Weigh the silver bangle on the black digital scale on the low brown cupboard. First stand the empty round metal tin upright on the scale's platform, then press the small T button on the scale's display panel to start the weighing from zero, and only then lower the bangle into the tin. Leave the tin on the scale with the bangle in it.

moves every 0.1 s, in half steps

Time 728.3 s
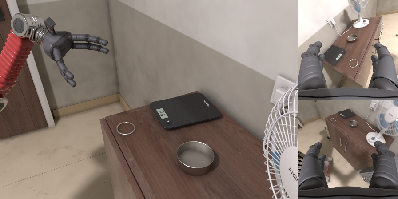C533 R462556259535554576593487466126t518426647i518574647m482574647r482426647e382577195 L454567410582535456445534424126t518574647i518426647m482426647r482574647e352608429

R500498500 L500498500
L507500494499498502500
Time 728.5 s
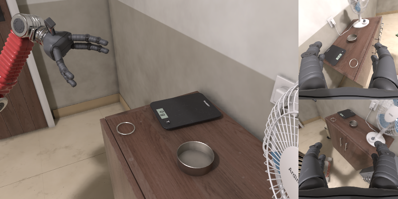C533 R462556259535554576593487466126t518426647i518574647m482574647r482426647e382577195 L454567410582535456445534424126t518574647i518426647m482426647r482574647e352608429

L523504484499494506500
L544510470500488515500
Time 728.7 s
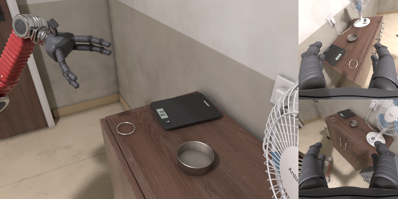C533 R462556259535554576593487466126t518426647i518574647m482574647r482426647e382577195 L458568408582538458446532422126t518574647i518426647m482426647r482574647e353607430

L568518456498482523500
L581520447499480526500
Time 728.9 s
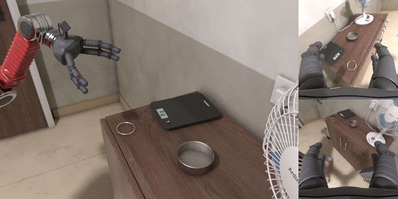C533 R462556259535554576593487466126t518426647i518574647m482574647r482426647e382577195 L466571403581546464448526418126t518574647i518426647m482426647r482574647e359603436

L585522444498478528500
L587522443498476528500
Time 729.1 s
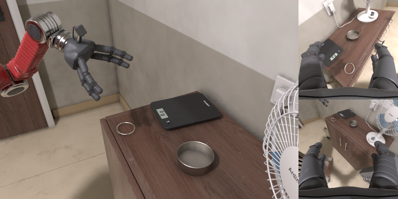C533 R462556259536554576593487466126t518426647i518574647m482574647r482426647e382577195 L475574397578554470453521414126t518574647i518426647m482426647r482574647e370596443

L588522441498476528500
L582522445499480526500
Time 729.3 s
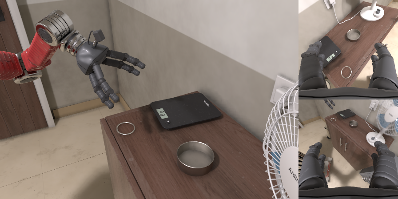C533 R462556259536554576593487466126t518426647i518574647m482574647r482426647e382577195 L485577390575562476458516411126t518574647i518426647m482426647r482574647e384587449

L578520450498482523500
R497496501 L569518454498484519500
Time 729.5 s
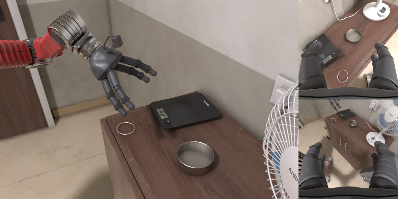C533 R462556259536554576593487466126t518426647i518574647m482574647r482426647e382577195 L493580385571568480463512408126t518574647i518426647m482426647r482574647e397574452

L556514464500488515500
L545512472499490513500
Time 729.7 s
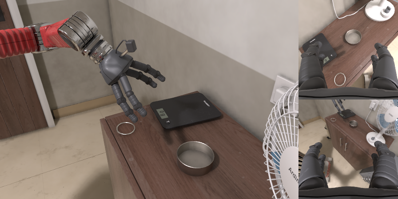C533 R462556259536554576593487466126t518426647i518574647m482574647r482426647e382577195 L498582382568572484466511406126t518574647i518426647m482426647r482574647e406561453

L539512476498492510500
L541512477498492510500
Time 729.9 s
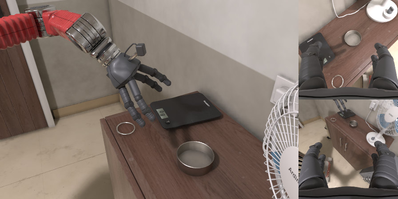C533 R462556260536555576593487466126t518426647i518574647m482574647r482426647e382577195 L503584379566574485469509405126t518574647i518426647m482426647r482574647e411547452

L546514475499490513500e559342457
L551520470500488515500e569366435
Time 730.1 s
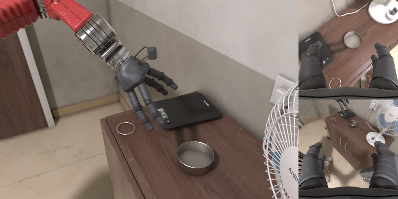C533 R462556259536554576593487466126t518426647i518574647m482574647r482426647e382577195 L506585378563576487472508404126t518574647i518426647m482426647r482574647e417530448

L554524463499488517500e579400417
L557528462497484521500
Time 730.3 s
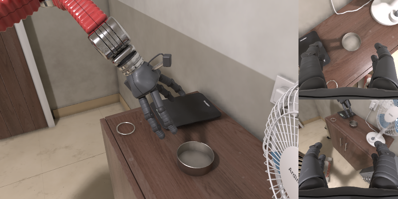C533 R462556259536555576593487466126t518426647i518574647m482574647r482426647e382577195 L514589373557581491477505403126t518574647i518426647m482426647r482574647e426518439

L558536465497480525500
L550540472498478528500
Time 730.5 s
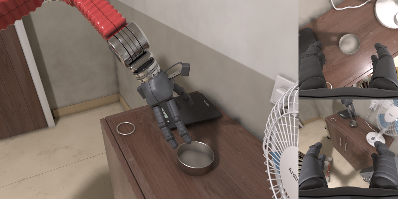C533 R462556259536554576593487466126t518426647i518574647m482574647r482426647e382577195 L520594369549587495485503401126t518574647i518426647m482426647r482574647e435512429

L538542480498478528500
L523538488497482521500
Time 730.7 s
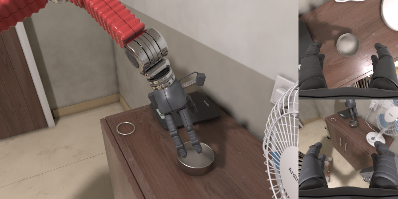C533 R462556259535555576593487466126t518426647i518574647m482574647r482426647e382577195 L523599367540591498493501400126t518574647i518426647m482426647r482574647e442511420

L511532496498488514500
L502518501499494508500
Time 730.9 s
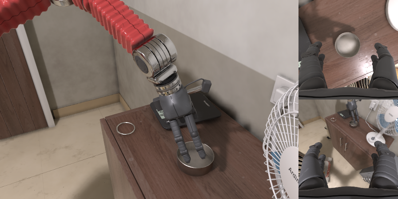C533 R462556259535555576593487466126t518426647i518574647m482574647r482426647e382577195 L524602367536593499496500400126t518574647i518426647m482426647r482574647e445513416

L500506500
hold
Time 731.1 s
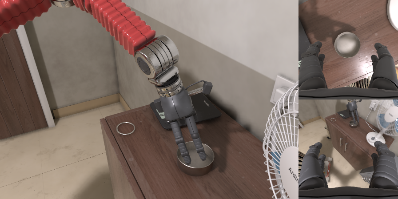C533 R462556259535554576593487466126t518426647i518574647m482574647r482426647e382577195 L524603367536593499497500400126t518574647i518426647m482426647r482574647e445513415

hold
hold
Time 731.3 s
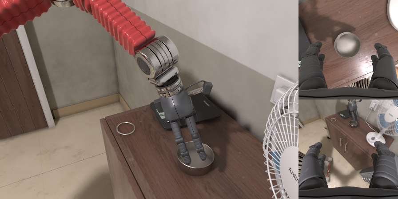C533 R462556259535554576593487466126t518426647i518574647m482574647r482426647e382577195 L524603367536593499497500400126t518574647i518426647m482426647r482574647e445513415

hold
L497496501
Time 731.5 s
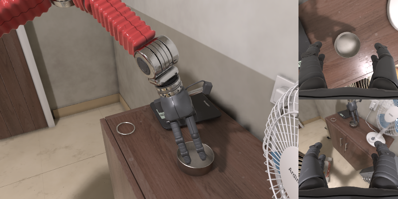C533 R462556259535554576593487466126t518426647i518574647m482574647r482426647e382577195 L524603367536593499497500400126t518574647i518426647m482426647r482574647e445513415

L497494503
hold
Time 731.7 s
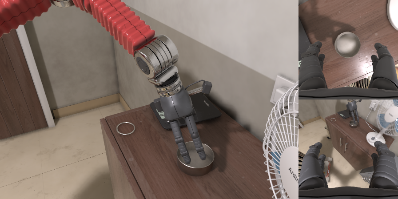C533 R462556259535554576593487466126t518426647i518574647m482574647r482426647e382577195 L524602367536593499497500400126t518574647i518426647m482426647r482574647e445513415

L497494501
hold
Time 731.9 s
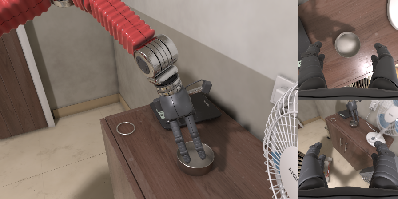C533 R462556259535554576593487466126t518426647i518574647m482574647r482426647e382577195 L524602367536593499497500400126t518574647i518426647m482426647r482574647e445513415

hold
L502512501t500498500i500503500m500503500r500497500
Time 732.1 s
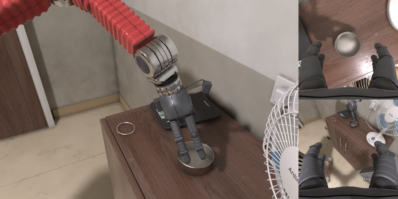C533 R462556259535554576593487466126t518426647i518574647m482574647r482426647e382577195 L524602367536593499497500400126t518574647i518426647m482426647r482574647e445513415

L505530502t500494500i500506500m500506500r500494500
L510552502t500491500i500509500m500509500r500491500
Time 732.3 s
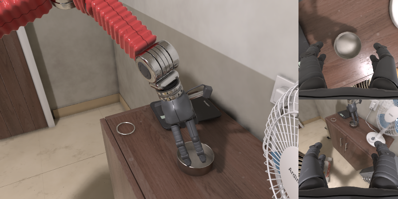C533 R462556259535554576593487466126t518426647i518574647m482574647r482426647e382577195 L525607367536593499497500400123t518570647i518431647m482431647r482569647e446514415

L512566503t500489500i500510500m500510500r500490500
L510560502t500490500i500510500m500510500r500490500
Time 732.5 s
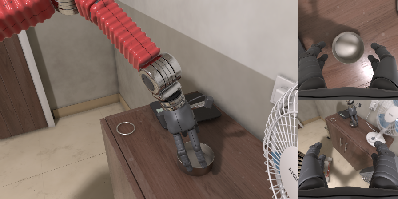C533 R462556259535555576593487466126t518426647i518574647m482574647r482426647e382577195 L526615367536593499497500400110t518563647i518437647m482437647r482563647e449517412

L506546501500500500500t500493500i500511500m500511500r500489500
L504530500t500495500i500511500m500511500r500489500
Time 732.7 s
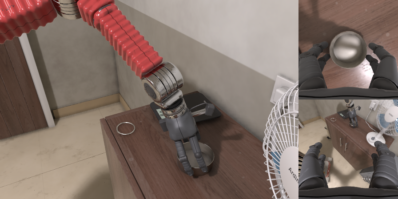C533 R462556259535555576593487466126t518426647i518574647m482574647r482426647e382577195 L527619367535594499497500400099t518558647i518443647m482443647r482557647e450520411

L503522499t500495500i500510500m500510500r500490500
L500510500t500494500i500504500m500504500r500496500
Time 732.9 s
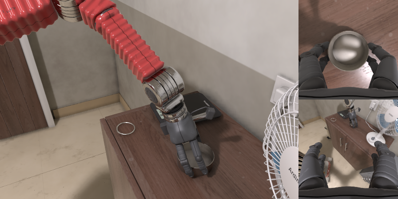C533 R462556259535555576593487466126t518426647i518574647m482574647r482426647e382577195 L528621367535594499497500400091t518555647i518448647m482448647r482553647e451521410

Lt500493500i500499500m500499500r500501500
Lt500503500i500503500m500503500r500497500
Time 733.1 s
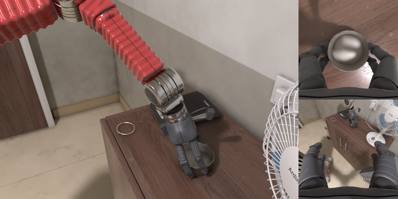C533 R462556259535554576593487466126t518426647i518574647m482574647r482426647e382577195 L528622367536593499497500400090t518552647i518447647m482447647r482553647e451522410

L500498500t500500501i500511500m500511500r500489500
Lt500496501i500518500m500518500r500483500
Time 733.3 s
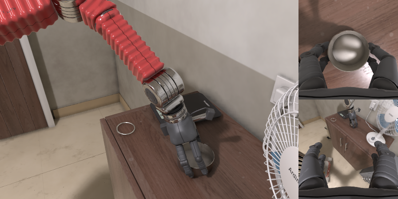C533 R462556259535554576593487466126t518426647i518574647m482574647r482426647e382577195 L528622367536593499497500400090t518555647i518448647m482449647r482553647e451522409

Lt500492501i500517500m500517500r500482500
hold
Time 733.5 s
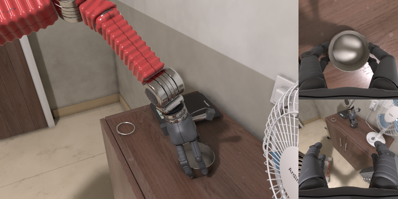C533 R462556259535554576593487466126t518426647i518574647m482574647r482426647e382577195 L528622367536593499497500400087t518554648i518450647m482451647r482553646e451522409

Lt500493500
hold
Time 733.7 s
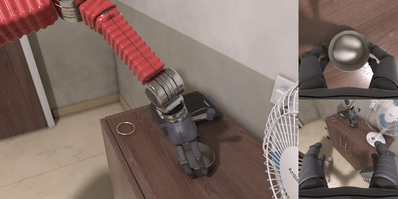C533 R462556259535554576593487466126t518426647i518574647m482574647r482426647e382577195 L528622367536593499497500400087t518554648i518450647m482451647r482553646e451522409

hold
L497480501500496500500
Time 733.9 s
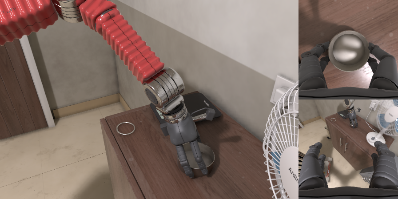C533 R462556259535554576593487466126t518426647i518574647m482574647r482426647e382577195 L528621367535594499497500400087t518554647i518450647m482451647r482553646e451522409

L498460505500494500500
L499438522500490500500
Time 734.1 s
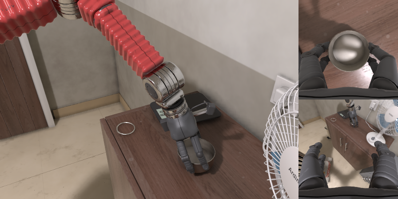C533 R462556259535554576593487466126t518426647i518574647m482574647r482426647e382577195 L528617368535594500500500400087t518554647i518450647m482451647r482553646e451520410

L500430544500484500500
L505446572500482500500
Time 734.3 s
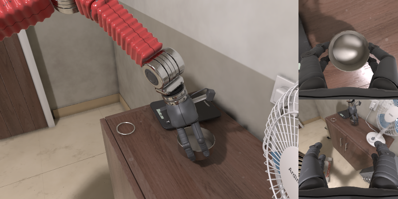C533 R462556259535554576593487466126t518426647i518574647m482574647r482426647e382577195 L528611372535593502505500400087t518554647i518450647m482451647r482553646e448517413

L505474595500482500500
L506494608500484500500
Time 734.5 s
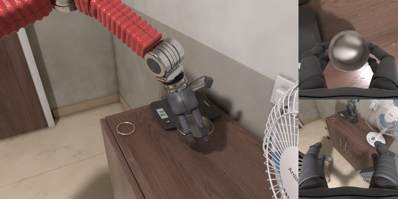C533 R462556259535554576593487466126t518426647i518574647m482574647r482426647e382577195 L529608385535594504513500401087t518554647i518450647m482451647r482553646e445517418

L504498607500486500500
L505496605500484500500
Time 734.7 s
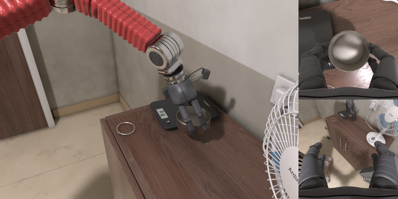C533 R462556259535554576593487466126t518426647i518574647m482574647r482426647e382577195 L529608396535594506518500402087t518554647i518450647m482451647r482553646e442519424

L506498604500484500500
L507498606501484498500
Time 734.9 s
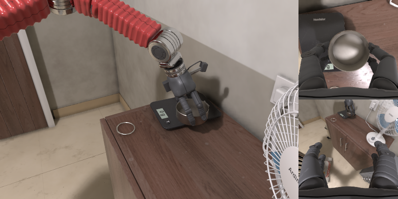C533 R462556259535554576593487466126t518426647i518574647m482574647r482426647e382577195 L530608407534594508524499403087t518554647i518450647m482451647r482553646e439521428

L505500605503486499500
L505506601502486501500
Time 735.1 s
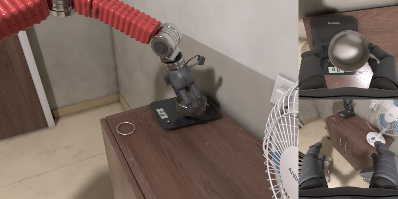C533 R462556260535554576593487466126t518426647i518574647m482574647r482426647e382577195 L531608416534593510528500404087t518554647i518450647m482451647r482553646e437523431

L504516588500486500500
L504526559
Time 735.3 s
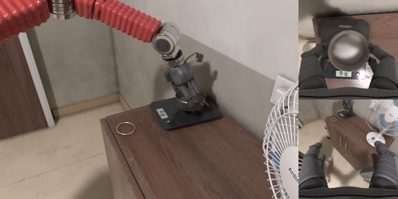C533 R462556259535554576593487466126t518426647i518574647m482574647r482426647e382577195 L532611428533594511533500406087t518554647i518450647m482451647r482553646e436525432

L500530529501496498500
L499516508
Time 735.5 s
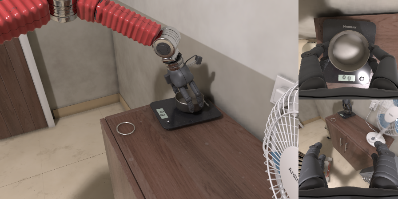C533 R462556259535554576593487466126t518426647i518574647m482574647r482426647e382577195 L532615430534593512534500406087t518554647i518450647m482451647r482553646e437527433

R498498499
hold
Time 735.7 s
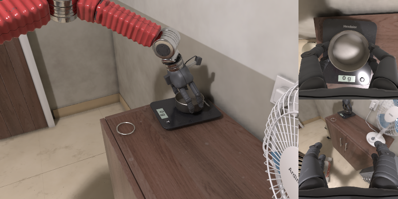C533 R462556259535554576593487466126t518426647i518574647m482574647r482426647e382577195 L532615430534593512534500406087t518554647i518450647m482451647r482553646e437527433

hold
L500498500
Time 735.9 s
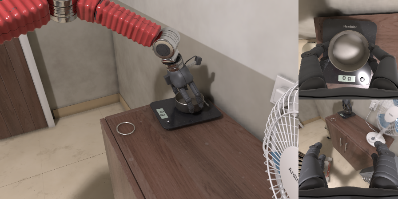C533 R462556259535554576593487466126t518426647i518574647m482574647r482426647e382577195 L532615430534593512534500406087t518554647i518450647m482451647r482553646e437527433

hold
L498502499
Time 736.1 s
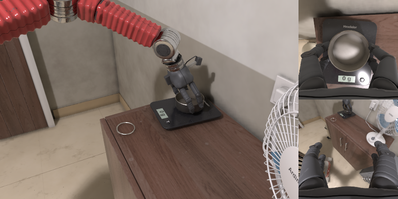C533 R462556259535554576593487466126t518426647i518574647m482574647r482426647e382577195 L532615430534593512534500406087t518554647i518450647m482451647r482553646e437527432

L497506501
L497508501
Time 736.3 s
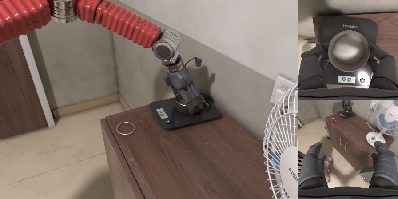C533 R462556259535554576593487466126t518426647i518574647m482574647r482426647e382577195 L532616430534593512534500406087t518554647i518450647m482451647r482553646e437528432

L500508500
L498506499
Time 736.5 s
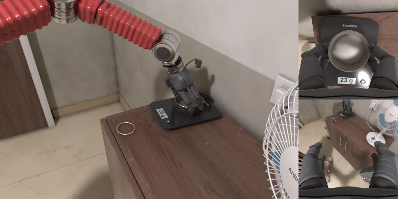C533 R462556259535554576593487466126t518426647i518574647m482574647r482426647e382577195 L532617429534593512534500406087t518554647i518450647m482451647r482553646e437528432

L497506501
L497496501
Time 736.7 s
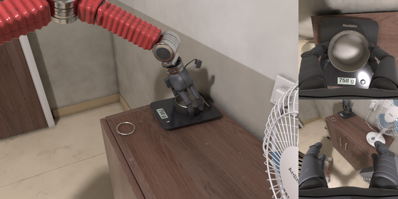C533 R462556259535554576593487466126t518426647i518574647m482574647r482426647e382577195 L532617429534593512534500406087t519554647i518450647m482451647r482553646e438528432

hold
hold
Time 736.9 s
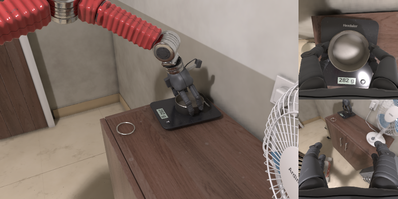C533 R462557259535555576593487466126t518426647i518574647m482574647r482426647e382577195 L532617429534593512534500406087t519554647i518450647m482451647r482553646e437528432

hold
hold
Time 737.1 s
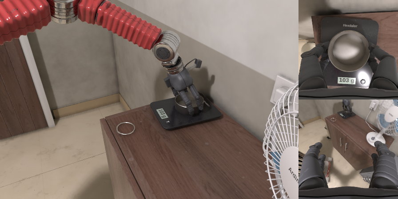C533 R462556259535554576593487466126t518426647i518574647m482574647r482426647e382577195 L532617429534593512534500406087t519554647i518450647m482451647r482553646e437528432

hold
Lt500495501i500514500m500514500
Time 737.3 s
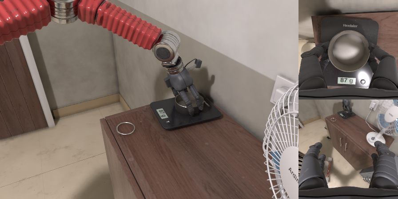C533 R462556259535554576593487466126t518426647i518574647m482574647r482426647e382577195 L532617429534593512534500406087t519554647i518450647m482451647r482553646e437528432

Lt500499502i500507502m500507502r500489502
Lt500506502i500494503m500493503r500502503
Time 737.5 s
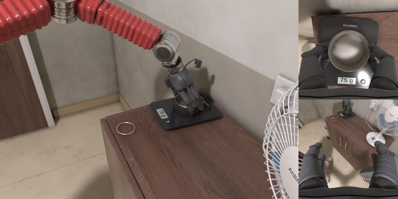C533 R462556259535554576593487466126t518426647i518574647m482574647r482426647e382577195 L532617429534593512534500406088t519554648i518450647m482451647r482553647e437528432

Lt500516500i500486502m500485502r500515502
L499500502t500518498i500481499m500481499r500520499
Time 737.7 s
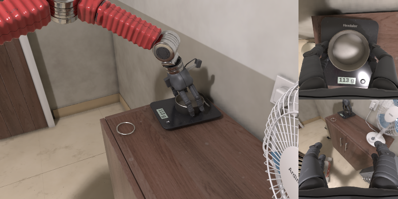C533 R462556259535554576593487466126t518426647i518574647m482574647r482426647e382577195 L532617429534593512534500406107t519565649i518441649m482441649r482561649e437528432

Li500484498m500483498
Li500488498m500488498r500509498
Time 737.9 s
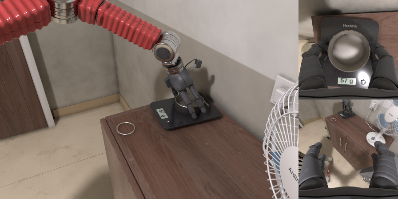C533 R462556259535554576593487466126t518426647i518574647m482574647r482426647e382577195 L532617430534593512534500406126t519573647i518431648m482430648r482572647e438528432

Lm500494498
Lt500501500i500497499m500498499
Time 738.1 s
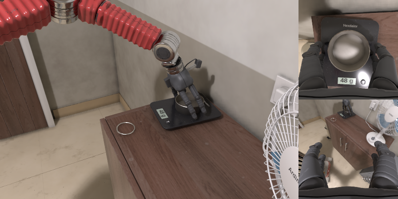C533 R462556259535554576593487466126t518426647i518574647m482574647r482426647e382577195 L532617430534593512534500406126t519573647i518427647m482427647r482574647e438528432

L498492499t500493500i500502500m500502500r500497500
L496476498t500489500i500506500m500505500r500494500
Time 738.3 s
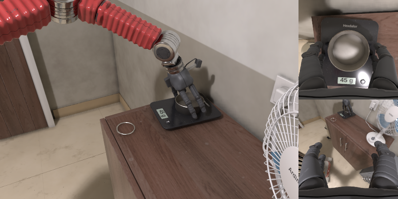C533 R462556259535554576593487466126t518426647i518574647m482574647r482426647e382577195 L532616429534593512534500406126t519570647i518428647m482427647r482572647e437528432

L489458495t500488500i500509500m500509500r500491500
L473442486504498502500t500491499i500510499m500510499r500490499
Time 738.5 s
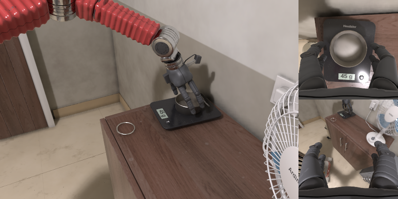C533 R462556259535554576593487466126t518426647i518574647m482574647r482426647e382577195 L530612429534593512534500406112t519562647i518434647m482434647r482566647e436527433

L456438471505492502500t500494499i500510499m500510499r500489499
L437460456508486506500t500495500i500510500m500510500r500489500
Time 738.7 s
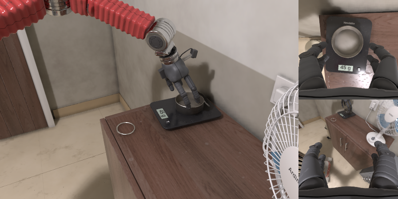C533 R462556259535554576593487466126t518426647i518574647m482574647r482426647e382577195 L525605425532593516538503407101t519558646i518440647m482440646r482559646e432523436

L426494449514482508500t500496500i500510500m500511500r500490500
L438534457516480507500t500495500i500511500m500512500r500489500
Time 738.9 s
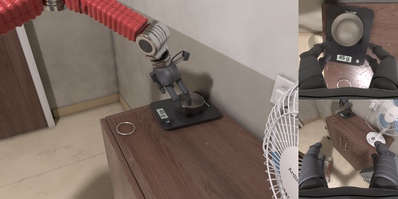C533 R462556259535554576593487466126t518426647i518574647m482574647r482426647e382577195 L517606420529593523544509410093t519555647i518446647m482446647r482553647e431520436

L458556468515480507500t500494500i500511500m500512499r500489499
L477556483510486507500t500493500i500511495m500512495r500488495
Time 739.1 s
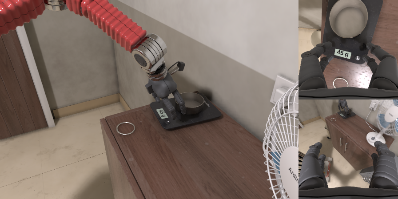C533 R462556259535554576593487466126t518426647i518574647m482574647r482426647e382577195 L514612417525592529549514414085t519553646i518451647m482452646r482548646e434519433

L492538494505492504500t500493500i500512491m500511490r500488490
L498516499502496501500t500492499i500511487m500511487r500489487
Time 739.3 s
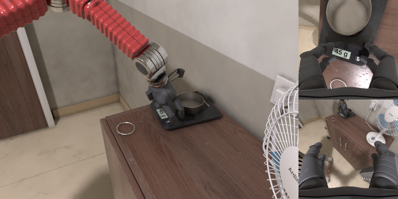C533 R462556259535555576593487466126t518426647i518574647m482574647r482426647e382577195 L513617417523592532551517416069t519547646i518462641m482462640r482538640e437519430

Lt500492495i500510488m500505493r500495493
Lt500491491i500504493m500504493r500496493
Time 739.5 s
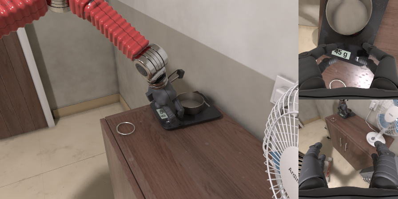C533 R462556259535554576593487466126t518426647i518574647m482574647r482426647e382577195 L513617417523592532552517416057t519541644i518468633m482466634r482534634e437519429

Lt500491488i500503496m500503496r500497496
Lt500493491
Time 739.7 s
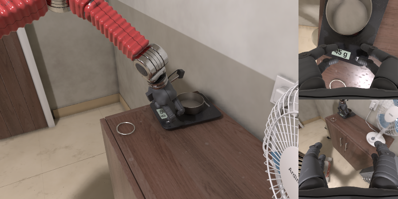C533 R462556259535554576593487466126t518426647i518574647m482574647r482426647e382577195 L513617417523592532552517416050t519535636i518469631m482468631r482532631e437519429

Lt500497495
Lt500498497
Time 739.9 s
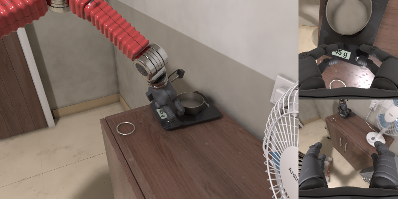C533 R462556259535554576593487466126t518426647i518574647m482574647r482426647e382577195 L513617417523592532552517416048t519533633i518469630m482469631r482531631e437519429

L497498501t500498497
L497504501t500500502i500503499m500503499r500497499
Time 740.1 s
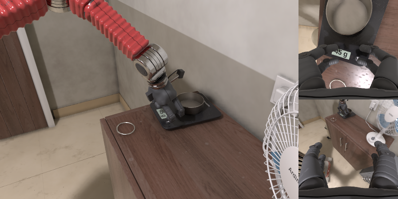C533 R462556259535554576593487466126t518426647i518574647m482574647r482426647e382577195 L513617417523592532552517416046t518532631i518469630m482469630r482531631e437520429

L497512501t500502502i500499500m500500501r500500501
L499514502t500500499m500499500r500501500
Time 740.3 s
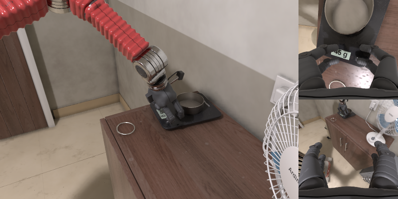C533 R462556259535554576593487466126t518426647i518574647m482574647r482426647e382577195 L513619417523592532552517416047t519533634i518471630m482470630r482530630e438520429

L500514500t500498497m500499500r500501500
L498510499
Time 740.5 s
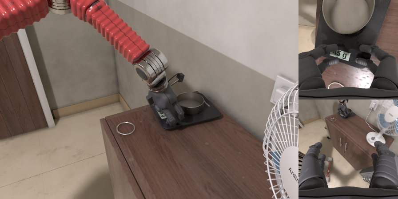C533 R462556259535554576593487466126t518426647i518574647m482574647r482426647e382577195 L513621417523592532552517416047t519532631i518469630m482469630r482530630e438521429

L497506501
Lr500501501
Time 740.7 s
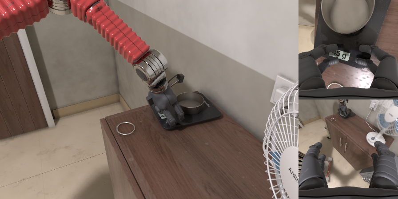C533 R462556259535554576593487466126t518426647i518574647m482574647r482426647e382577195 L513621417523592532552516416047t519531631i518469630m482469630r482530629e439521428

hold
L497496501r500502502
L497488501
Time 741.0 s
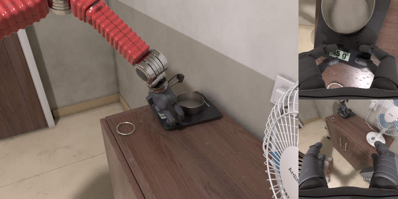C533 R462556259535554576593487466126t518426647i518574647m482574647r482426647e382577195 L513621417523592532552516416047t519531631i518469630m482469630r482530630e438521429

L497478501
L499472502
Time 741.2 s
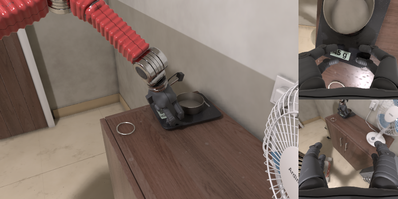C533 R462556259535554576593487466126t518426647i518574647m482574647r482426647e382578195 L513619417523592532552516416047t519531631i518469630m482469630r482531631e438520429

L499476502
Lr500500499
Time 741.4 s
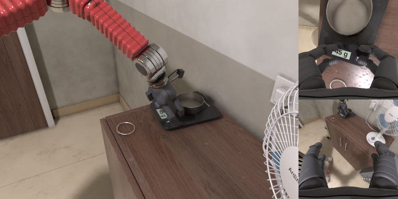C533 R462556259535554576593487466126t518426647i518574647m482574647r482426647e382577195 L513617417523592532552516416047t519531631i518469630m482469630r482532631e437519430

hold
hold
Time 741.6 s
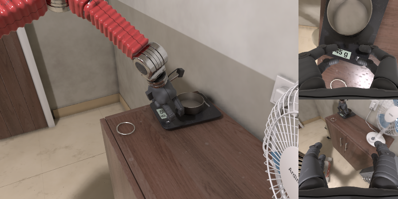C533 R462556259535554576593487466126t518426647i518574647m482574647r482426647e382577195 L513616417523592532552517416046t519531631i518469630m482469630r482531631e437519430

L496492500498508504500r500499500
L489486500497518507500t500497500i500504500m500504500r500496500
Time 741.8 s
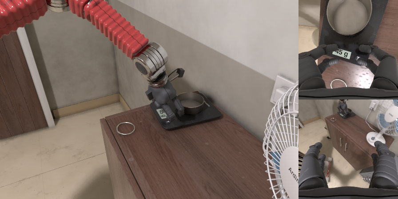C533 R462556259535554576593487466126t518426647i518574647m482574647r482426647e382577195 L513616417522592531550517415046t519531631i518469630m482469630r482531630e436519430

L481484498495532511500t500494500i500507500m500505500r500492500
L475484497496544514500t500494500i500510500r500495500
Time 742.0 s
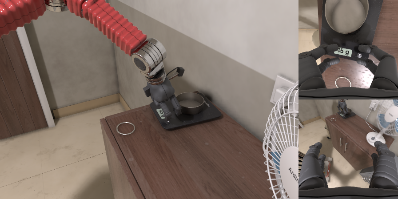C533 R462556259535554576593487466126t518426647i518574647m482574647r482426647e382577195 L512615417522593529543517411044t519530631i518470630m482471630r482529630e434520433

L465486495495548515500t500495500i500505500m500505500r500495500
L454488495494552517500i500505500m500505500r500495500
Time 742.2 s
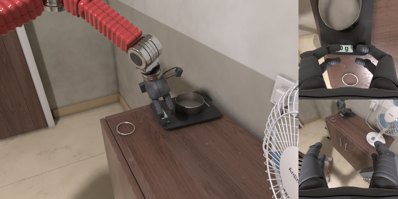C533 R462556259535554576593487466126t518426647i518574647m482574647r482426647e382577195 L508613416521595522521517404032t519525631i518477630m482474630r482525630e430521437

L443492494494552519500t500498500i500502500
L437494493494550517500t500498500m500503500
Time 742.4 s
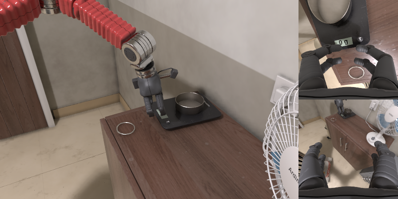C533 R462556259535554576593487466126t518426647i518574647m482574647r482426647e382577195 L502613415518597516501516401029t519524631i518478630m482477630r482522630e424524442

L433498492494550517500t500499500m500500501r500500501
L432502489494552519500t500499499i500504499m500503499r500496499e444590545
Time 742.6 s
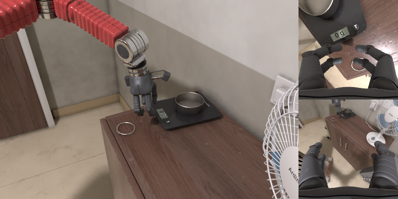C533 R462556259535554576593487466126t518426647i518574647m482574647r482426647e382577195 L496613414516598512486514402028t518523631i518479630m482478630r482521630e418530448

L439508490494552519500t500499500i500501500m500501500r500499500e450620532
L445512490494552519500t500499500i500502500m500503499r500497499e460622519
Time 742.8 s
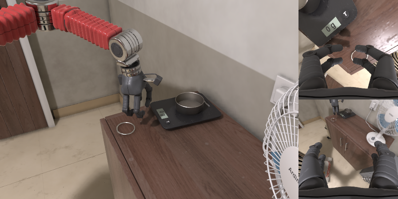C533 R462556259535554576593487466126t518426647i518574647m482574647r482426647e382578195 L488614412510599505462509408026t518522630i518481630m482479630r482519630e413543452

L455514493494550517500i500498501m500500501r500502501e480576504
L466516498495546515500t500499500r500502500e488526503
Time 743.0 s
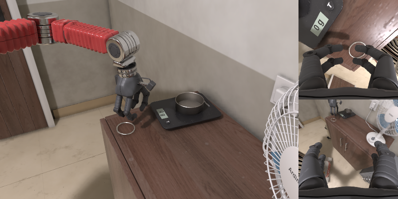C533 R462556260535554576593487466126t518426647i518574647m482574647r482426647e382577195 L483615411504600501445504416025t518522630i518480630m482480630r482519630e410553452

L476526500498530510500e498508499
L485532500m500499500
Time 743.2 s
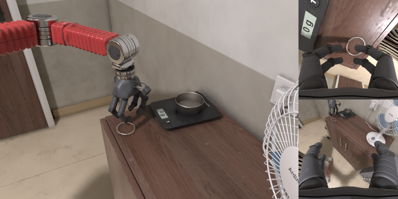C533 R462556259535554576593487466126t518426647i518574647m482574647r482426647e382577195 L480618411500600500435500424026t518521630i518479631m482480631r482521630e409555452

L492520499
hold
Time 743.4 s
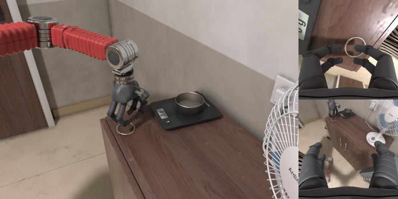C533 R462556259535554576593487466126t518426647i518574647m482574647r482426647e382577195 L479621411500600500434500424026t518521630i518479631m482479631r482521630e409556453

L500496500500500500500
hold
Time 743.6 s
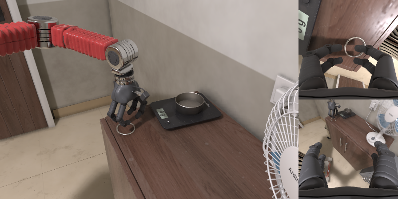C533 R462556259535554576593487466126t518426647i518574647m482574647r482426647e382577195 L479621411500600500434500424026t518521630i518479631m482479631r482521630e409556452

L499500502
L499506502
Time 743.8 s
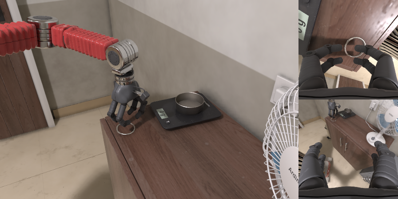C533 R462556259535554576593487466126t518426647i518574647m482574647r482426647e382577195 L479621411500600500434500424026t518521630i518479631m482479631r482521630e409556453

L499514502
L499518502
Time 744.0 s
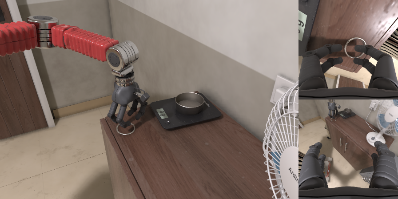C533 R462556259535554576593487466126t518426647i518574647m482574647r482426647e382577195 L479623411500600500434500424026t518521630i518479631m482479631r482521630e409556452

L499518502
L500518500
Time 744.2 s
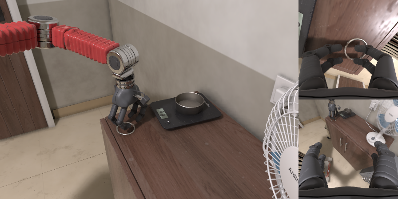C533 R462556259535554576593487466126t518426647i518574647m482574647r482426647e382577195 L479625411500600500434500424026t518521630i518479631m482479631r482521630e409556452

L500516500e502494501
L499512502
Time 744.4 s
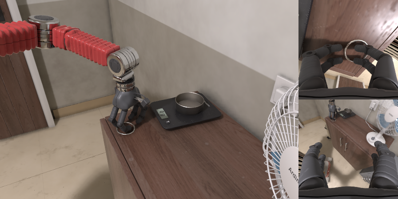C533 R462556259535555576593487466126t518426647i518574647m482574647r482426647e382577195 L480627411500600500434500424026t518521630i518479631m482479631r482521630e410555452

L497510501
hold
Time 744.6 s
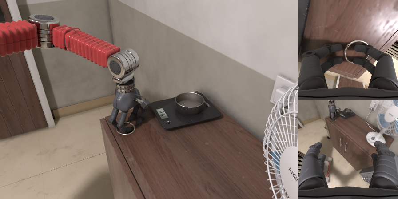C533 R462556259535554576593487466126t518426647i518574647m482574647r482426647e382578195 L480629411500600500434500424026t518521630i518479631m482479631r482521630e410555452

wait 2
Lt500497500i500503500m500503500r500497500
Lt500495500i500505500m500505500r500495500
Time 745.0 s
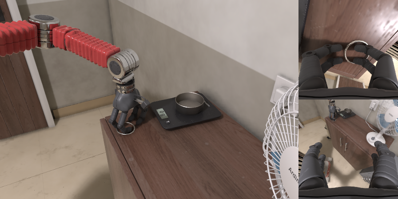C533 R462556259535554576593487466126t518426647i518574647m482574647r482426647e382578195 L480629411500600500435500424025t518520630i518479630m482479630r482521630e410555452

hold
Lt500497500i500505500m500505500r500495500
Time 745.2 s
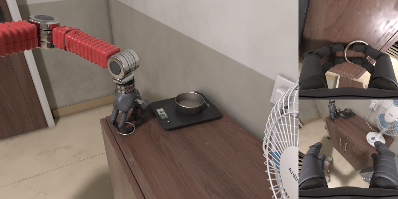C533 R462556259535554576593487466126t518426647i518574647m482574647r482426647e382578195 L479629411500600500435500424018t518517630i518482630m482483630r482518630e410555452

Lt500498500i500505500m500505500r500495500
Lt500498500
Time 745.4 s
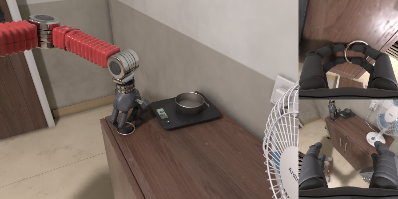C533 R462556259535554576593487466126t518426647i518574647m482574647r482426647e382578195 L479629411500600500434500424015t518516630i518485630m482485630r482515630e410555452

Lt500497500i500504500m500505500r500496500
L500500500t500497500i500504500m500504500r500496500
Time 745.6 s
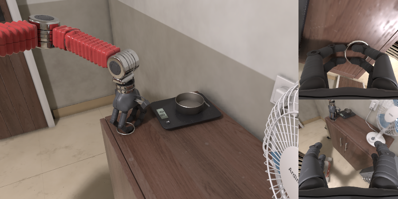C533 R462556259535554576593487466126t518426647i518574647m482574647r482426647e382578195 L479629411500600500434500424012t518515630i518487630m482487630r482513630e410555452

Lt500496501i500504501m500504501r500496501
Li500504501m500500501r500496501
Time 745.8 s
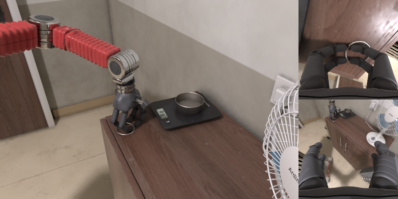C533 R462556259535554576593487466126t518426647i518574647m482574647r482426647e382578195 L480629411500600500434500424007t518512630i518490630m482489630r482511630e410556452

Lt500496500i500505500m500499500r500495500
L497500501t500495500i500500499r500494500
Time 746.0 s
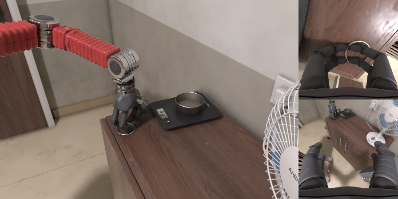C533 R462556259535554576593487466126t518426647i518574647m482574647r482426647e382578195 L480629411500600500435500424005t518511631i518490631m482489631r482510631e410555452

Li500500499r500494499
Lt500495499
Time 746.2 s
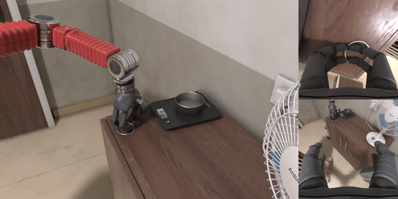C533 R462556259535554576593487466126t518426647i518574647m482574647r482426647e382578195 L480629411500600500434500424004t518510631i518489631m482487631r482508631e410555452

Lt500497499r500499499
Lt500498498i500505497m500505497r500496497
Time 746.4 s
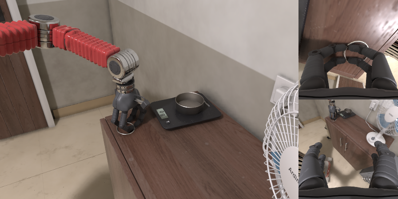C533 R462556259535554576593487466126t518426647i518574647m482574647r482426647e382578195 L479628411500600500434500424004t518508631i518488631m482487631r482507631e410555452

L499498502t500497497i500509496m500508496r500493496
L499498502t500495496i500511494m500510495r500491494
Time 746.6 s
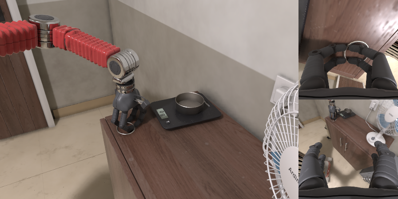C533 R462556259535554576593487466126t518426647i518574647m482574647r482426647e382578195 L479629411500600500434500424004t518508631i518488631m482487631r482507631e410555452

L499498502t500497498i500507497m500506497r500494497
Lm500506497
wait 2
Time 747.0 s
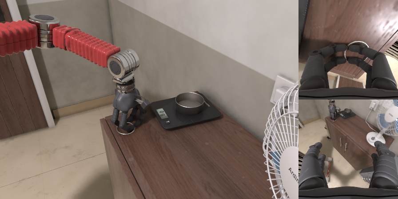C533 R462556259535554576593487466126t518426647i518574647m482574647r482426647e382578195 L480629411500600500434500424003t518508631i518489631m482488631r482507631e410555452

L499484502
L503468503501500498500
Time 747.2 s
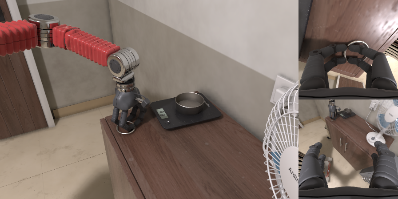C533 R462556259535554576593487466126t518426647i518574647m482574647r482426647e382578195 L480627411500600500435500424003t518509631i518489631m482488631r482507631e410555452

L509446504504502495500
L516430507507502494500
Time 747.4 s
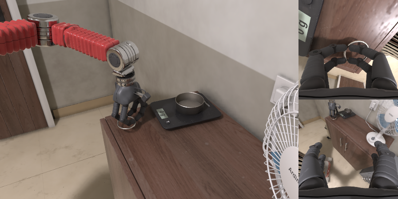C533 R462556259535554576593487466126t518426647i518574647m482574647r482426647e382578195 L481623412502600501434502425003t518509631i518489631m482488631r482507631e410554453

L530418511510502492500
L543418517511502490500
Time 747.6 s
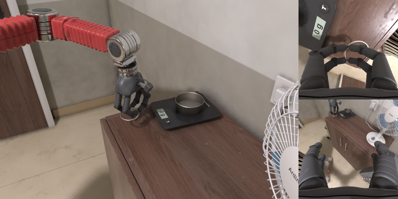C533 R462556259535554576593487466126t518426647i518574647m482574647r482426647e382578195 L485612413506600506434508426003t518509631i518489631m482488631r482507631e411550452

L561432525511504490500e534388483
L576454532511504490500e546382466
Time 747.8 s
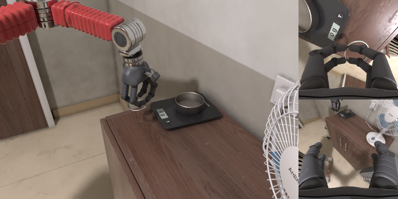C533 R462556259535554576593487466126t518426647i518574647m482574647r482426647e382577195 L492606416509599510433514427003t518509631i518489631m482488631r482507631e415538451

L584478532511502490500
L592488535509502489500
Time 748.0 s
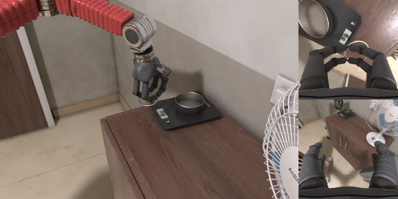C533 R462556259535554576593487466126t518426647i518574647m482574647r482426647e382577195 L500604419512598513433518428003t518509631i518489631m482488631r482507631e421526445

L591496537509504489500
L593496538509504489500
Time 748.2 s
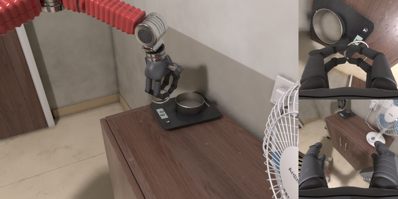C533 R462556259535555576593487466126t518426647i518574647m482574647r482426647e382577195 L512604424517597517433524430003t518509631i518489631m482488631r482507631e427522440

L593498538509502489500
L593498538509502489500
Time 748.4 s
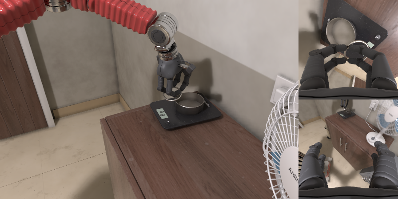C533 R462556259536554576593487466126t518426647i518574647m482574647r482426647e382577195 L523604428520596520433529431003t518509631i518489631m482488631r482507631e433520434

L585504536509502489500
L571508532509502491500
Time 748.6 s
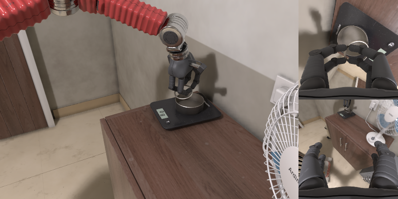C533 R462556259535555576593487466126t518426647i518574647m482574647r482426647e382577195 L530604430523595523433532433003t518509631i518489631m482488631r482507631e440521427

L547516523508502493500
L522520514
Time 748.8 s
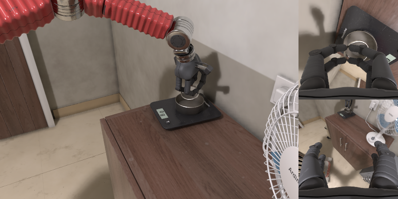C533 R462557259535555576593487466126t518426647i518574647m482574647r482426647e382577195 L537607433525593526434536435003t518509631i518489631m482488631r482507631e444524423

L507512510502500496500
L499502506
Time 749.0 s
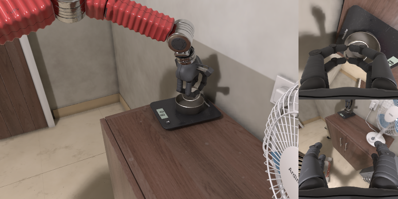C533 R462556259535555576593487466126t518426647i518574647m482574647r482426647e382577195 L537608434526593526434537435003t518509631i518489631m482488631r482507631e445525422

hold
hold
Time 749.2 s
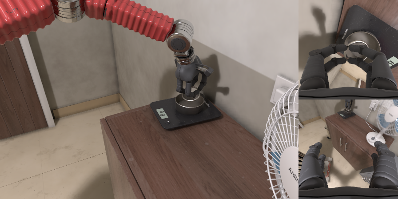C533 R462556259535554576593487466126t518426647i518574647m482574647r482426647e382577195 L537608434526593526434537435003t518509631i518489631m482488631r482507631e444525423

L497508501
L497518501
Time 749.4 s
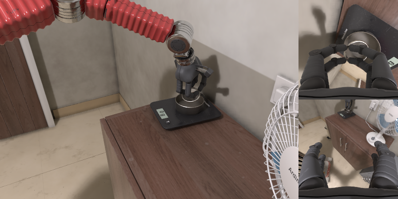C533 R462556259535554576593487466126t518426647i518574647m482574647r482426647e382577195 L537610434526593526434537434003t518509631i518489631m482488631r482507631e445525423

L497522501503498499500
L497522501
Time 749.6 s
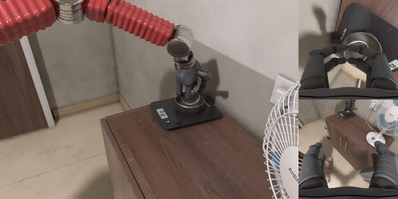C533 R462556259535554576593487466126t518426647i518574647m482574647r482426647e382577195 L537612434527593527435538434003t518509631i518489631m482488631r482507631e445526422

L497520501500500500500
L499518502
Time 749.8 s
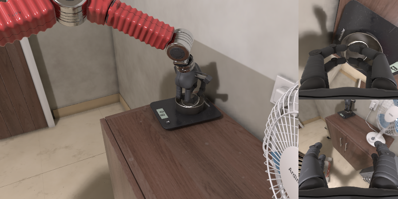C533 R462556259535554576593487466126t518426647i518574647m482574647r482426647e382577195 L537615434526593527435538434003t518509631i518489631m482488631r482507631e446528422

L500514500
L498508499
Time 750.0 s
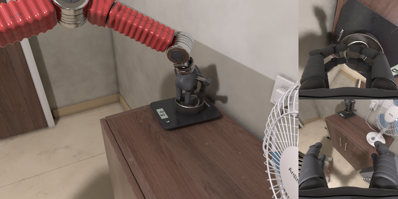C533 R462556259535554576593487466126t518426647i518574647m482574647r482426647e382577195 L537617434526593527435538434003t518509631i518489631m482488631r482507631e446529421

L497502501
hold
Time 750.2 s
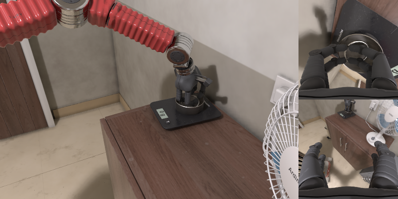C533 R462556259535554576593487466126t518426647i518574647m482574647r482426647e382577195 L537617434526593527435538434003t518509631i518489631m482488631r482507631e446529421

hold
hold
L498492499
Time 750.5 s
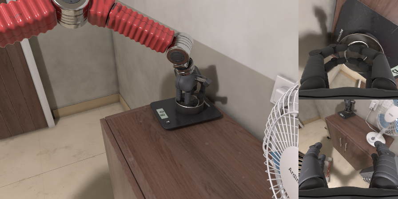C533 R462556259535554576593487466126t518426647i518574647m482574647r482426647e382577195 L537617434526593527435538434003t518509631i518489631m482488631r482507631e446529421

L498490499t500501499i500502498m500502498r500499498
L497490501t500507499i500495499m500496499r500507499
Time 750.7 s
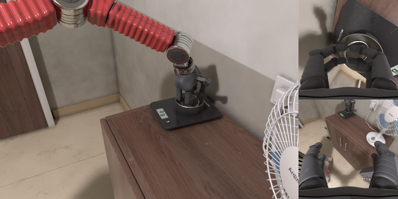C533 R462556259535554576593487466126t518426647i518574647m482574647r482426647e382577195 L537617434526593527435538434003t518509631i518489631m482488631r482507631e446529421

Lt500512501i500490500m500492500r500513499
L500494500t500512502i500489501m500490501r500513500
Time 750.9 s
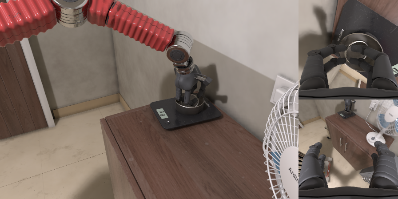C533 R462556259535554576593487466126t518426647i518574647m482574647r482426647e382577195 L537616434526593527435538434013t518515631i518486630m482485630r482513630e446528422

L500496500t500507500i500493501m500494501
Lt500502499i500497500r500504500
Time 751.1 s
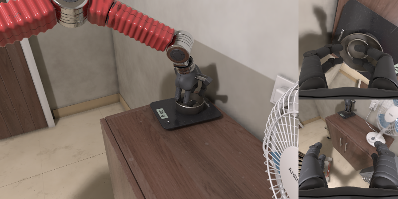C533 R462556259535554576593487466126t518426647i518574647m482574647r482426647e382577195 L537616434526593527435538434024t518521632i518480631m482480631r482519630e446528421

Lr500501500
L497492501t500499500i500501500r500499500
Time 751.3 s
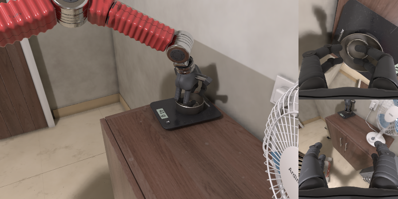C533 R462556259535554576593487466126t518426647i518574647m482574647r482426647e382577195 L537616434526593527435538434026t518521631i518479631m482479631r482521631e446528421

L499472502t500502500i500497500m500497500r500503500
L499448502t500506500i500493500m500493500r500506500
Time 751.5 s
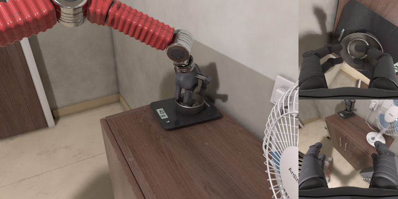C533 R462556259535554576593487466126t518426647i518574647m482574647r482426647e382577195 L537615434526593527435538434026t518521631i518479631m482479631r482521631e446527422

L497422501t500510500i500490500m500490500r500510500
L491406500t500511503i500489503m500489503r500511503
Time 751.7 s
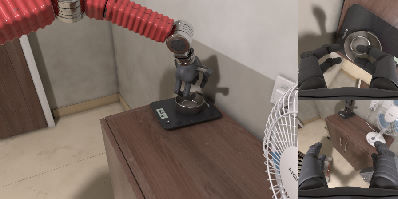C533 R462556259535554576593487466126t518426647i518574647m482574647r482426647e382577195 L537606434527593527435538434037t518527631i518474631m482474631r482526631e444524423

L470408493t500511508i500488508m500488508r500512508
L447418482t500509510i500489511m500489511r500511511
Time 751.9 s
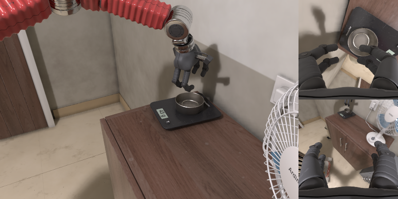C533 R462556259535554576593487466126t518426647i518574647m482574647r482426647e382577195 L536598434527593527435538434047t518532633i518469632m482469632r482531632e440519426

L425440472m500492509r500508509
L412460467t500502504
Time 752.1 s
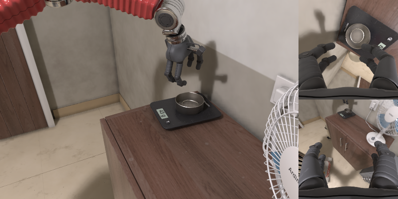C533 R462556259535554576593487466126t518426647i518574647m482574647r482426647e382577195 L527589431527593527435538435063t518539641i518460641m482460641r482540641e433515432

L406474464t500502502
L413480465t500501501
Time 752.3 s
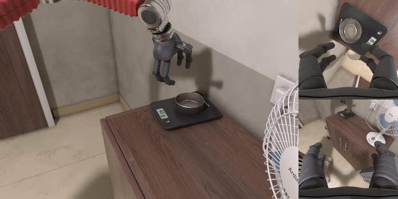C533 R462556259535554576593487466126t518426647i518574647m482574647r482426647e382577195 L517587427527592527435538435064t518539642i518459642m482459643r482541643e426515438

L431486473t501500500
L455490482t500499500
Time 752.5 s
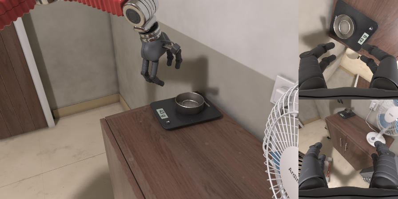C533 R462556259535554576593487466126t518426647i518574647m482574647r482426647e382577195 L510585423527592527435538435064t518540643i518459642m482459643r482541643e420517443

L475496491t500501500
hold
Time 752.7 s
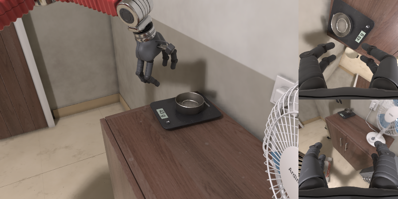C533 R462556259535554576593487466126t518426647i518574647m482574647r482426647e382577195 L507585422527593527435538435064t518540643i518459642m482459643r482541643e419518444

L497498501
hold
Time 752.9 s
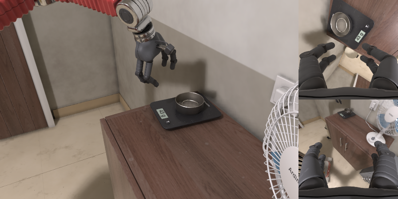C533 R462556259535554576593487466126t518426647i518574647m482574647r482426647e382577195 L507585422527593527435538434065t518541643i518459642m482459643r482541643e419518444

hold
hold
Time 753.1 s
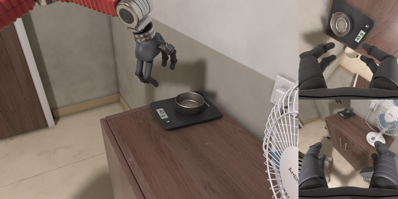C533 R462556259535554576593487466126t518426647i518574647m482574647r482426647e382577195 L507585422526593527435538434065t518541643i518459642m482459643r482541643e419518444

hold
hold
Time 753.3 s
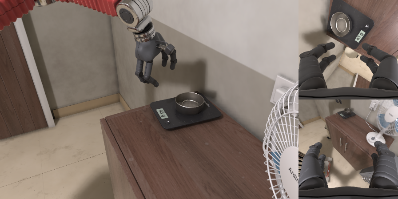C533 R462556259535554576593487466126t518426647i518574647m482574647r482426647e382577195 L507585422526593527435538434065t518541643i518459642m482459643r482541643e419518444

hold
hold
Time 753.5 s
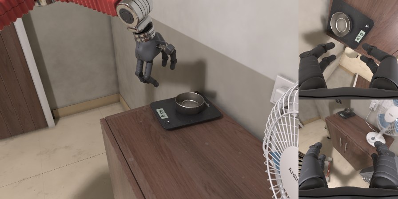C533 R462556259535554576593487466126t518426647i518574647m482574647r482426647e382577195 L507585422526593527435538434065t518541643i518459642m482459643r482541643e419518444

done
